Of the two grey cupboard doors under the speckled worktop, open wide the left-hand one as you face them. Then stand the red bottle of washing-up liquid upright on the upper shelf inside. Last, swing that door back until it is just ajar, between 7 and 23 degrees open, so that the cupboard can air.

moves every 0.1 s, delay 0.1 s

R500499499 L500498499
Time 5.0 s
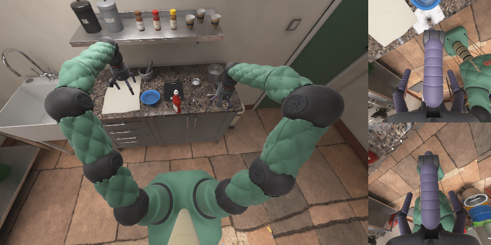C560 R555654366500600500600500509102e572557287 L419638384500600500600500509102e425568296

R500500499 L500500499
R500505499e499508503 L500506499e500510503
R500513499e500516503 L500514498e500517503
R500522498e500524503 L500522498e500525503
R500528499e500528504 L500527499e500528503
R500530499e499529504 L500529499e500529503
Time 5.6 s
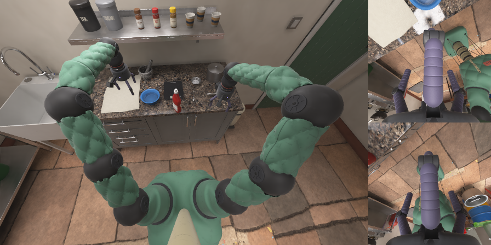C560 R555654366500600500600500509102e572557288 L419639384500600500600500509102e425568297

R500527499e499528504 L500527499e500528503
R500524498e500526503 L500525498e500528503
R500523498e500526502 L500523498e501528503
R500525499e500527503 L500524498e501529503
R500524499e499528503 L501524499e501529503
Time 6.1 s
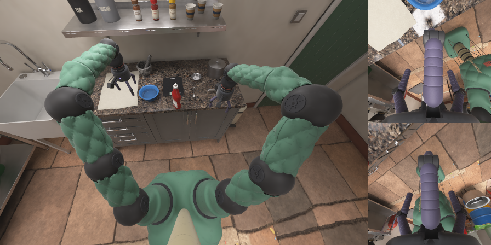C560 R555656366500600500600500509102e572557288 L419640384500600500600500509102e425568297

R500524499e499527503 L500523499e501528503
R500521499e499525502 L500521499e501526503
R500520498e500523503 L500520498e500524502
R500520499e500524502 L500520498e500525502
R500519499e500525501 L500520499e501527502
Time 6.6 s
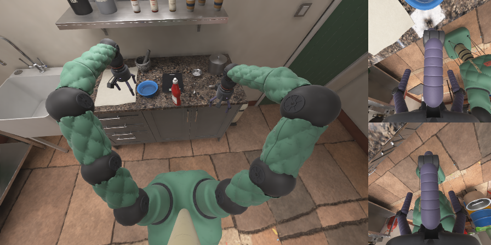C560 R555656366500600500600500509102e572558288 L419640384500600500600500509102e425569297

R500515499e499523501 L501515499e501524503
L500507499e501515503
R500501499 Le501507503
hold
hold
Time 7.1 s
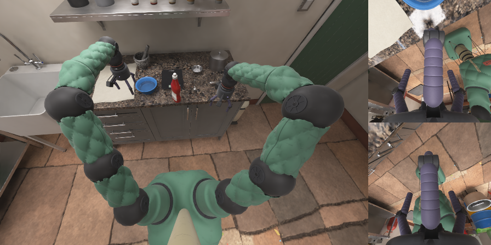C560 R555654366500600500600500509102e572557287 L419638384500600500600500509102e425568297

hold
hold
L504502496502500499496
L510506493504501498490
L519513487508501496500
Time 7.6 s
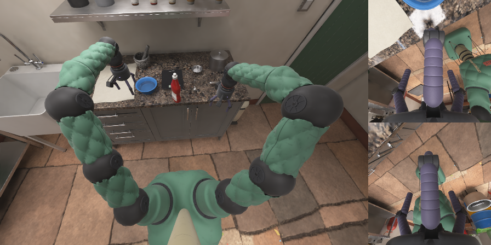C560 R555654366500600500600500509102e572557287 L419639384500600500600500509102e425568296

L528520482511502494485
L537527478515502492500
L543533477517503491492
L548536479518503490500
L550538481518504491492
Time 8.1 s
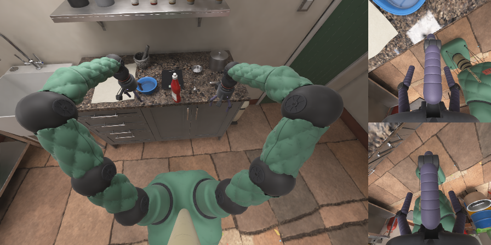C560 R555654366500600500600500509102e572557288 L432649377509598518599490505078e423559284

L550539484517504491500
L550540486517504492492
L551540489517504493500
L549539491516504494492
L540531494513503496500
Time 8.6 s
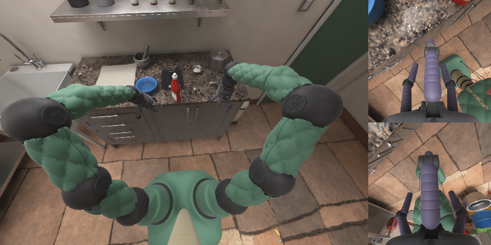C560 R555654366500600500600500509102e572557288 L454667371522588541597478495063e425558279

L528522497509502498500
L520514499507501499500e509516502
L518512499506501499500
L519513498506501499500
L518513497505501499497
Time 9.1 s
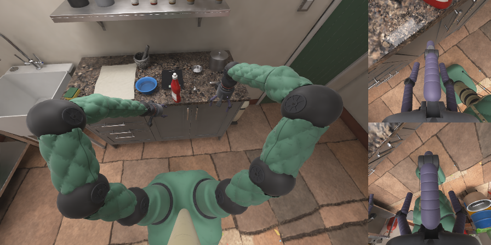C560 R555654366500600500600500509102e572557288 L467677370527581553596475488056e429564281

L518515498506501500500
L519516499506501500500
L520517499507501500500
L521516499506501500500
L519515499506501500500
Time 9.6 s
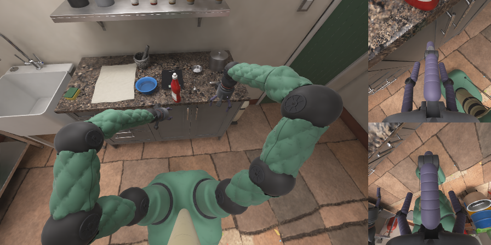C560 R555654366500600500600500509102e572557288 L475684370528575559596476485053e435578274

L513510498
hold
hold
hold
L500499499
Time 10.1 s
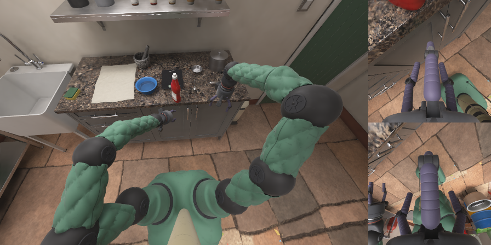C560 R555654366500600500600500509102e572557288 L480688370529572563596477483053e440588269

hold
L500499499501500500500e503506497
L509506500504500500500e504505508
L520516502508500500500e508507522
L531527504511500501500e513509536
L537536507514498503500e522520543
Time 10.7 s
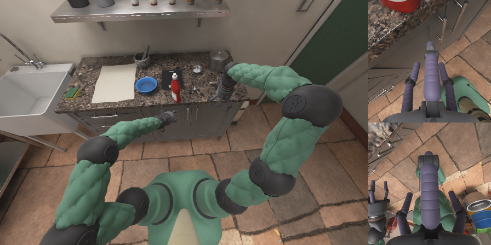C560 R555654367500600500600500509102e572557288 L485692371529568567596478481053e441589271

L541536510516497504500
L541536513518495506500
L538534516519494507500
L532531519519492507500
L527527521518492506500
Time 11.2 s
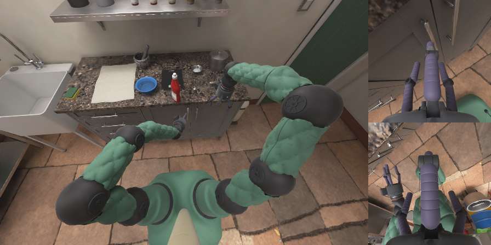C560 R555654366500600500600500509102e571557288 L501707377519552583598490483053e454602287

L521523524516493505500
L515518528513494504500e529543525
L509514530510496502500e519535523
L505510529e512527522
L503508524503499500500e507521514
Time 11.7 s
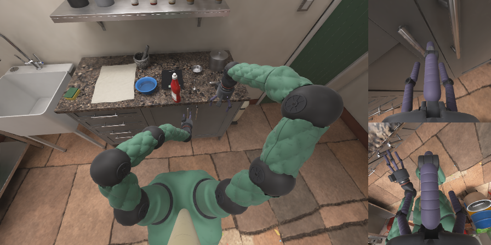C560 R555654366500600500600500509102e571557288 L509718389508536593600500492053e468622297

L502504517
L501501509
L500499504
hold
L500498499500500500460
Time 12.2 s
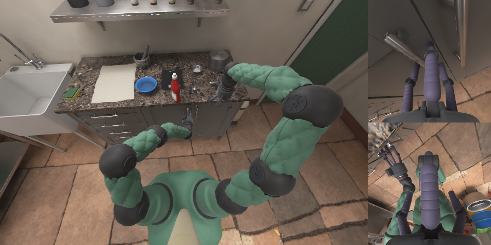C560 R555654366500600500600500509102e571557288 L509720395507534594600500492053e470628301

L500498499500500500460
L500498499500500500460
hold
hold
L499499499500500500460
L499499499500500500471
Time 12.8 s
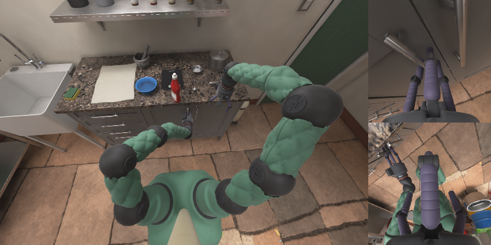C560 R555654366500600500600500509102e571557288 L509720396507535594600500493020e470628301

hold
hold
hold
hold
hold
L501499493500502500500
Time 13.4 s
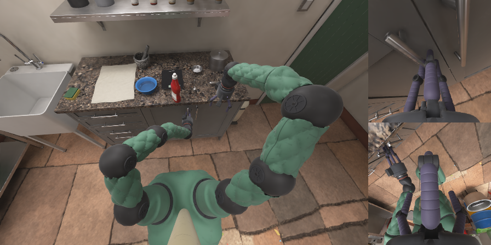C560 R555654366500600500600500509102e572557288 L509720396507534594600500492019e470628301

L500499485500505500500
L500499472500509500500
L498499460500512500500e482487494
L495499448500516500500e475483499
L491499440500518500500e468480502
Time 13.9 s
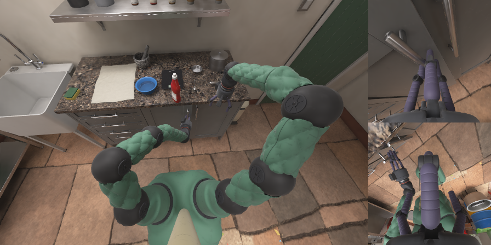C560 R555654366500600500600500509102e572557287 L509720385517534592598500482019e466625299

R496498500502499500500 L487499437500519500500e462482502
R492498501504498501500 L483499437500519500500e457488499
R484497503509496503500 L479499438500519500500
R478497505512494505500 L476499439500520500500
R471497508516492506500 L472499440500520500500
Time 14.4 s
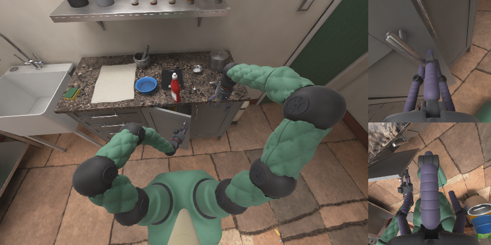C560 R552654367498600506599502512102e571556286 L502719358544534583588500453019e449617298

R467497510519491507500 L468499442500520500500
R465496511520490507500 L464499444500519500500
R465496510521490508500 L461499446500519500500
R465495510521490508500 L458499449500519500500
R464496510521490508500 L455499452500519500500
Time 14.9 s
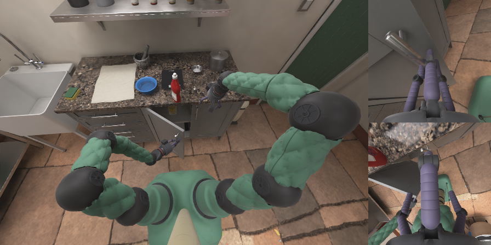C560 R537653372485593532596506527102e571554280 L488719334568534565569500428019e421616289

R464495510521490508500 L452498455501519500500
R465496510519490508500 L452499459501518500500
R473496507515492506500 L461499469500514500500
R482497505511495504500 L473499480500509501500
R488498503508497503500 L482499488500506501500
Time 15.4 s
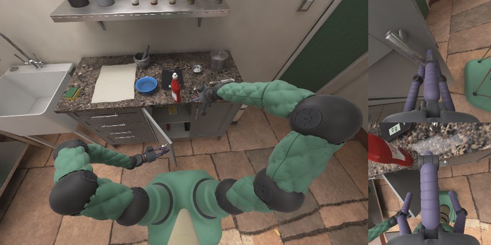C560 R523652377470579553590506542102e571554278 L469719316583534544547499412019e399615279

R490498502506497503500 L485499490500504501500
R490498501506497503500 L485499490500504501500
R490497501506497503500 L485499490500505501500
R491497502506497502500e497507500 L485499490500505501500
R491497502506497502500e496513494 L484499490500505501500
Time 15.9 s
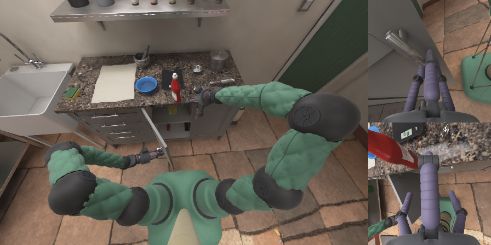C560 R518651378464573559588506547102e570554279 L462719312587534537539500408019e394614276

R490497503506497502500e493523488 L483499490500505501500
R489497502507497503500e493526484 L482499490500505501500
R488497502507496503500e492529483 L482499491500506501500
R489497502507496503500e492530483 L482499491500506501500
R489496502507496503500 L481499491500506501500
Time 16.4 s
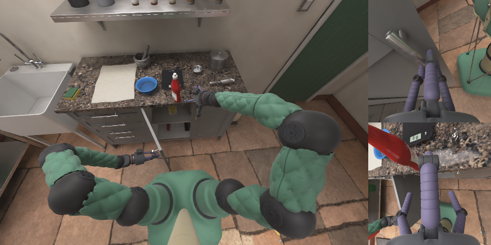C560 R514651379459566563586504551102e568562274 L454720308590534528530500405019e390614274

R487497502508496503500 L478499490500507501500
R483497503510495504500 L472499489500509501500
R481497504511495504500e487541484 L468499488500510501500
R483497503510495504500e489534489 L472499490500508501500
R489497502507497503500 L481499493500506501500
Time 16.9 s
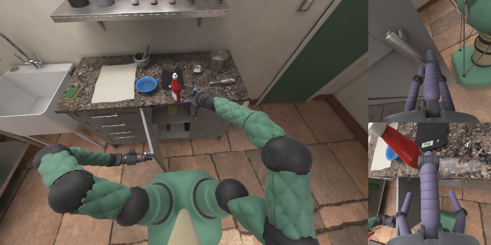C560 R506650381451554568582501557102e564577266 L442720303593534516517499401019e386614273

R495498500504498502500 L491499496
hold
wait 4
R502498499
R502497498
hold
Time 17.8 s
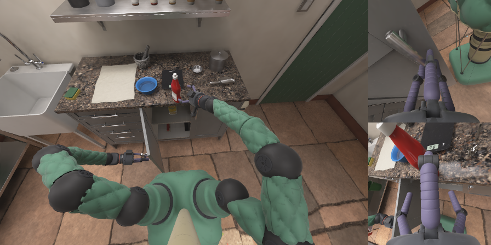C560 R504650382449550570580500559102e562583264 L438720302593534512513499401019e385614273

hold
hold
R501499500
R498500503
R495502508
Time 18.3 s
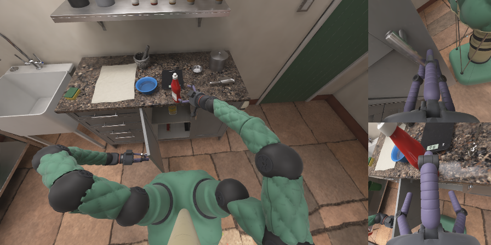C560 R504650382449550570580500559102e562583264 L438720302593534512513499401019e385614273

R488505516500501500500e494501523
R483508524e490504534
R477511532500502500500e486506541
R474512536e482512543
R474512536501502500500e480516540
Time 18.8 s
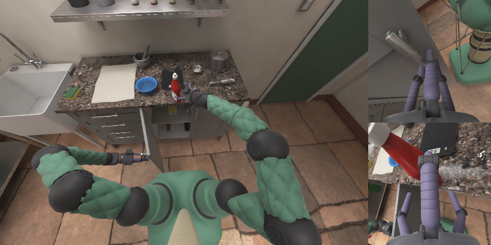C560 R497654392450550570581500558102e559584274 L438720302593534512513500401019e385614273

R477510532501502500500
R483507524
R489504516
R495500508
hold
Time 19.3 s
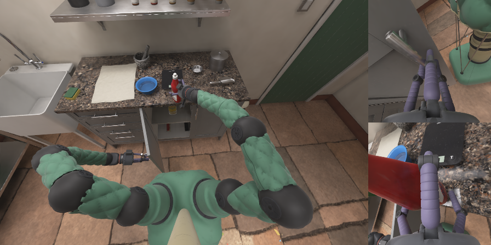C560 R488658403451550571582500557102e552589288 L438720302593534512513500401019e385614272

hold
R501498498500501500460
R501499499500501500460
R501499499500500500460
hold
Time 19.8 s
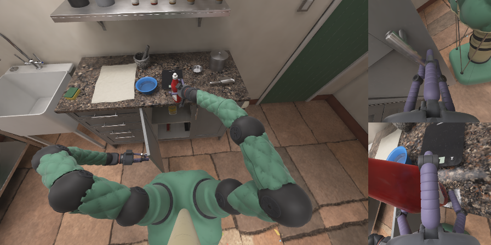C560 R488658404452550572583500556102e551590289 L438720302593534512513500401019e385614272

R501498499
R501498499500500501460
R501498499500500501460
R501498499500500500490
R501499498500500500490
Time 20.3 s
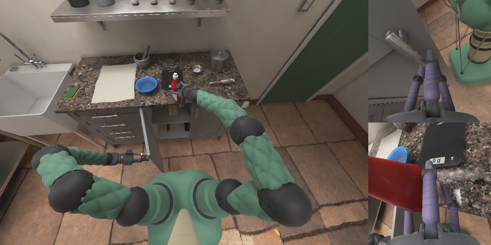C560 R488658404451550571583500556068e551590289 L438720302593534512513500401019e385614272

R501499498500500500490
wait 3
R501499499
hold
hold
R501494499
R501490499
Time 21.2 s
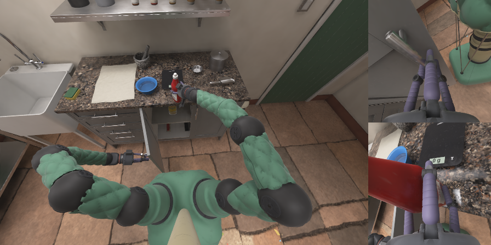C560 R488658404451550571583500556067e551590289 L438720302593534512513500401019e385614273

R501481499
R502473500
R502473499
R501479498
R501486498
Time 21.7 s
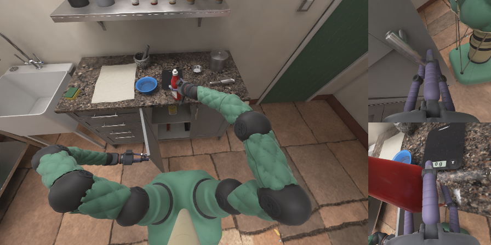C560 R488651404451551571583500556067e552584289 L438720302593534512513500401019e385614272

hold
hold
hold
R499497493
R496497486500501501500
R491497473500502500500
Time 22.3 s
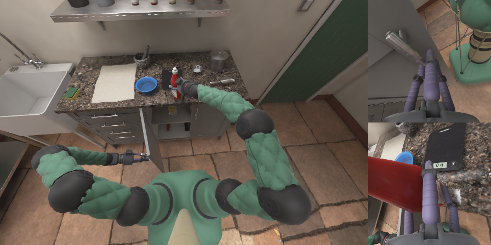C560 R488649403451550571583500556067e553581288 L438720302593534512513500401019e385614272

R487497461
R481497449500503500500
R479500443500503501500
R480505447500503501500e500506466
R483511456500502500500e499503479
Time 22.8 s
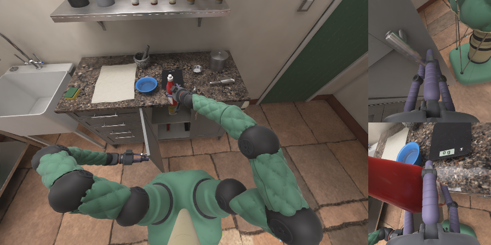C560 R481649387454550573585500553067e553583274 L438720302593534512513500401019e385614272

R486520468500502500500e496500494
R488530478500503500500e491502506
R489540485500503501500e487506515
R490551490500503501500e482512524
R491559494500503501500e478517531
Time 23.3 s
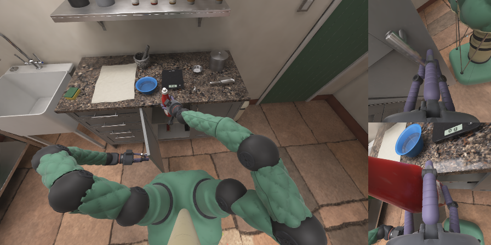C560 R475660373457550575587499550067e551585271 L438720302593534512513500401019e385614273

R492564497500503500500e474520539
R493564498500503500500e472523543
R493564497500503500500e471525545
R493563497500503501500e471533542
R493564498500504501500
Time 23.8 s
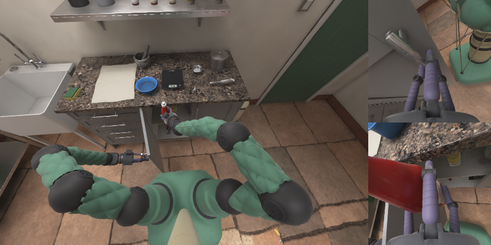C560 R470688372461550577589500546067e540593287 L438719302593534512513500401019e385614272

R493564499500504500500
R492563503
R490560510500503500500
R489555520500504500500
R488552527
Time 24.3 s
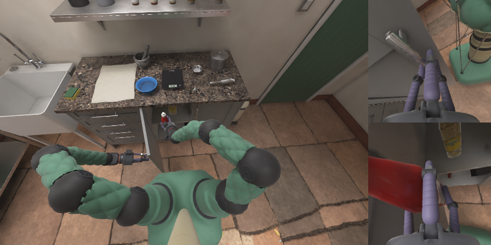C560 R466717373464550579591500541067e528613300 L438719302593534512513500401019e385614272

R487547533500504500500
R486545537
R485540542499503500500
R484535546499502500500
R483525552500502500500
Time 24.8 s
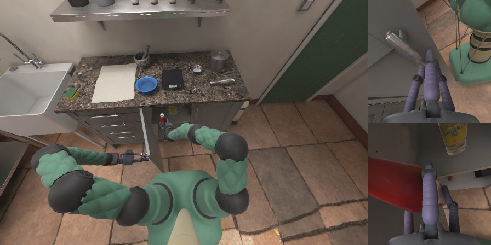C560 R459740388468550581593500537067e518638308 L438719302593535512513500401019e385613272

R483517557
R483509557
R485505554
R487503547
R489504540
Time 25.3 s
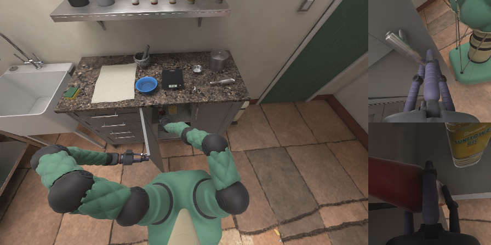C560 R450750414470550581594499535067e509661316 L438719302593535512513500401019e385613272

R492505531
R496507519
R499505509
R501503503
R501501500
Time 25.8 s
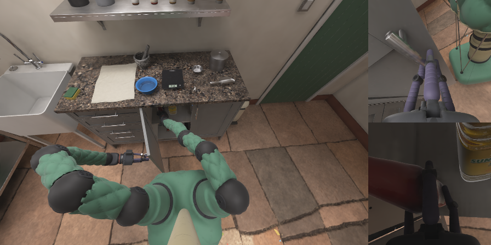C560 R446754425470550581594500535067e506672317 L438719302593535512513500401019e385613272

hold
hold
hold
R502502498500500500528
hold
hold
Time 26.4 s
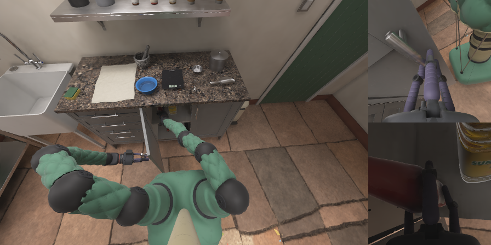C560 R446754426470550581594500535067e505673318 L438719302593535512513500401019e385613272

hold
R501499498
hold
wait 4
R502496498
hold
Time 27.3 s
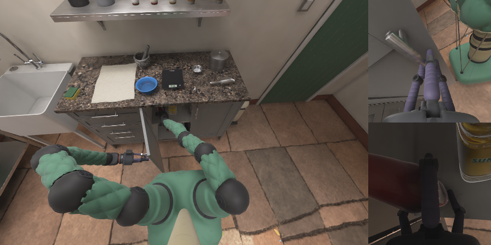C560 R446756426470550581594500535096e505674317 L438719302593535512513500401019e385613272

hold
R501497498
hold
hold
R503497494e501494504
R505496489e504484506
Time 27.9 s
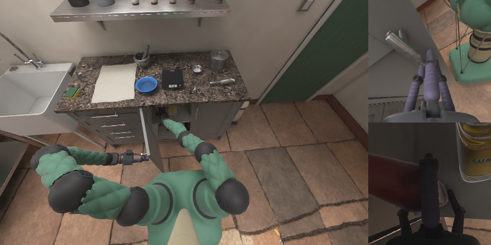C560 R446755425470550581594500535096e505674317 L438719302593535512513500401019e385613272

R508493480e507472508
R511490472
R515488462
R519488456
R523489451
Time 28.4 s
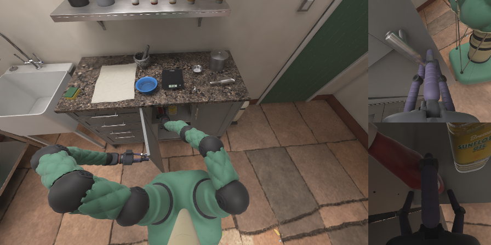C560 R451752414470550581594500535096e509661319 L438719302593535512513500401019e385613272

R527490450
R532492449
R536493449 L503499499
R539494448 L507499500500498500500
R541494449 L514499502500496500500
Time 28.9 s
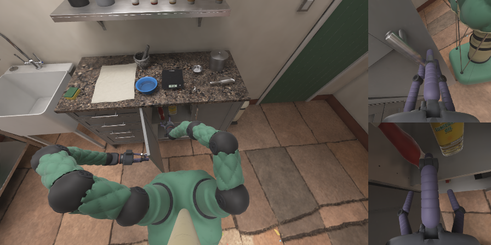C560 R463749392470550581594500535096e518644317 L438719302593535512513500401019e385614272

R543495454 L526499506500492500500
R547496462 L538499510501488500500
R553496472 L549499517501484500500
R558496480 L556498522501482499500
R563497488 L558498527501481499500e527506512
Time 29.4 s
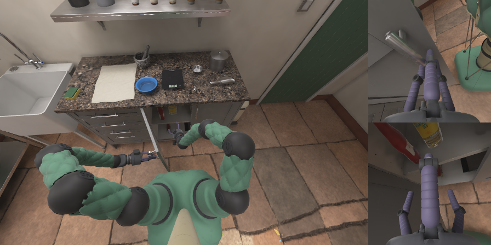C560 R483747375470550581594500535096e532636315 L453719307590535527529500404019e388613273

R565497492 L557498531500481499500
R566497494 L554498534500480500500
R565497494 L552498537500480500500
R565497494 L549498540500480500500
R565496494 L546498542500480500500
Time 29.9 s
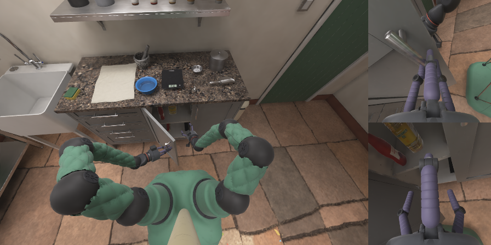C560 R511746372470550581594500535096e555633314 L477719322578534553557500418019e402615281

R565496494 L543498545500480500500
R564496494 L541498548500481500500
R558497494 L538498551500481500500
R550497495 L535498553500481500500
R536498496 L531498555500481500500
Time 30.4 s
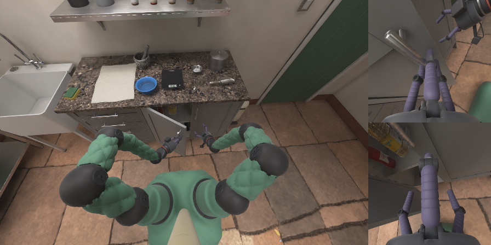C560 R538745370470550581594500535096e577631308 L495719344558534574579500439019e427616293

R524498498 L528499556500481500500
R512498499 L523499552500482500500
L517499545500485500500
L511498532500489500500
L507498521500493500500
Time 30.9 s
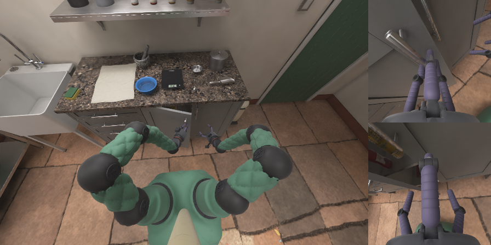C560 R547745369470550581594500535096e584630305 L505719367535534587593500462019e452617300

L504498510
hold
hold
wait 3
R498499500
hold
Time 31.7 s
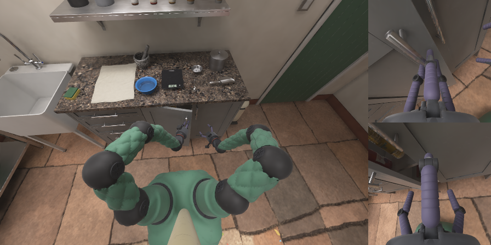C560 R547745369470550581594500535096e585630305 L507719371531534589594500467019e457618301

hold
hold
L501498499500500500526
hold
hold
L501498498
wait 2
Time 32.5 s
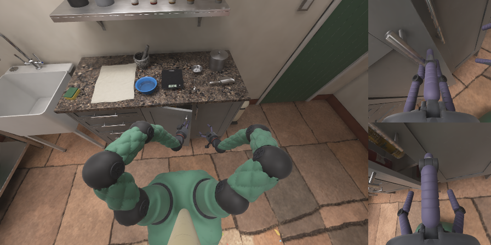C560 R546745369470550581594500535096e584630305 L507719371532534589594500467025e457618301

hold
hold
hold
L497497494
L495494488
L490489475
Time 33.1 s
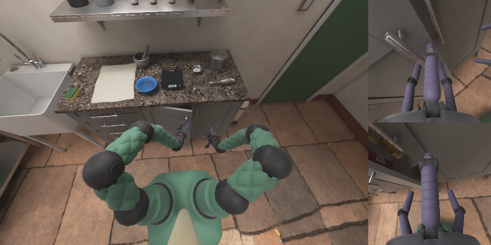C560 R546745369470550581594500535096e584630305 L507719371531534589594500467045e457618301

L487485464
L484482456e487480491
L484482455
L486485463
R500499500 L490489474
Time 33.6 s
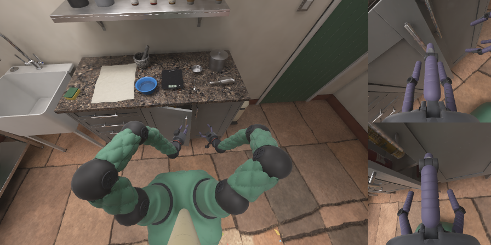C560 R546745369470550581594500535096e584631305 L502714356531534588594500467045e452611297

L494493485
hold
hold
hold
hold
hold
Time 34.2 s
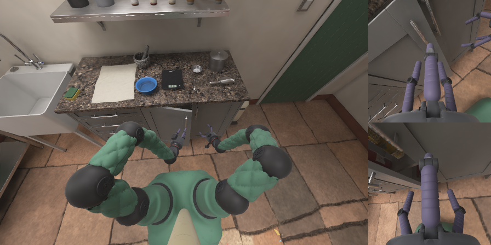C560 R546746369470550581594500535096e584631305 L499711349531534589594500467045e450608294

L499498499
L499497498
hold
hold
hold
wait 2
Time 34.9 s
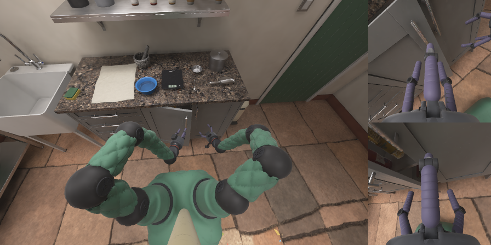C560 R546746369470550581594500535096e584631305 L499711349531534589594500467045e450608294

hold
hold
hold
hold
hold
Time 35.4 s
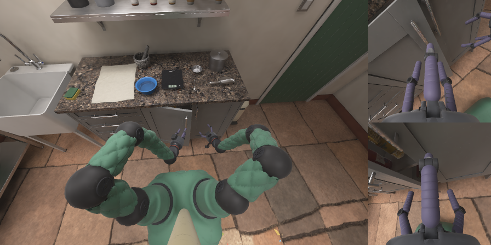C560 R546746369470550581594500535096e584631305 L499711349531534589594500467045e450608294

done
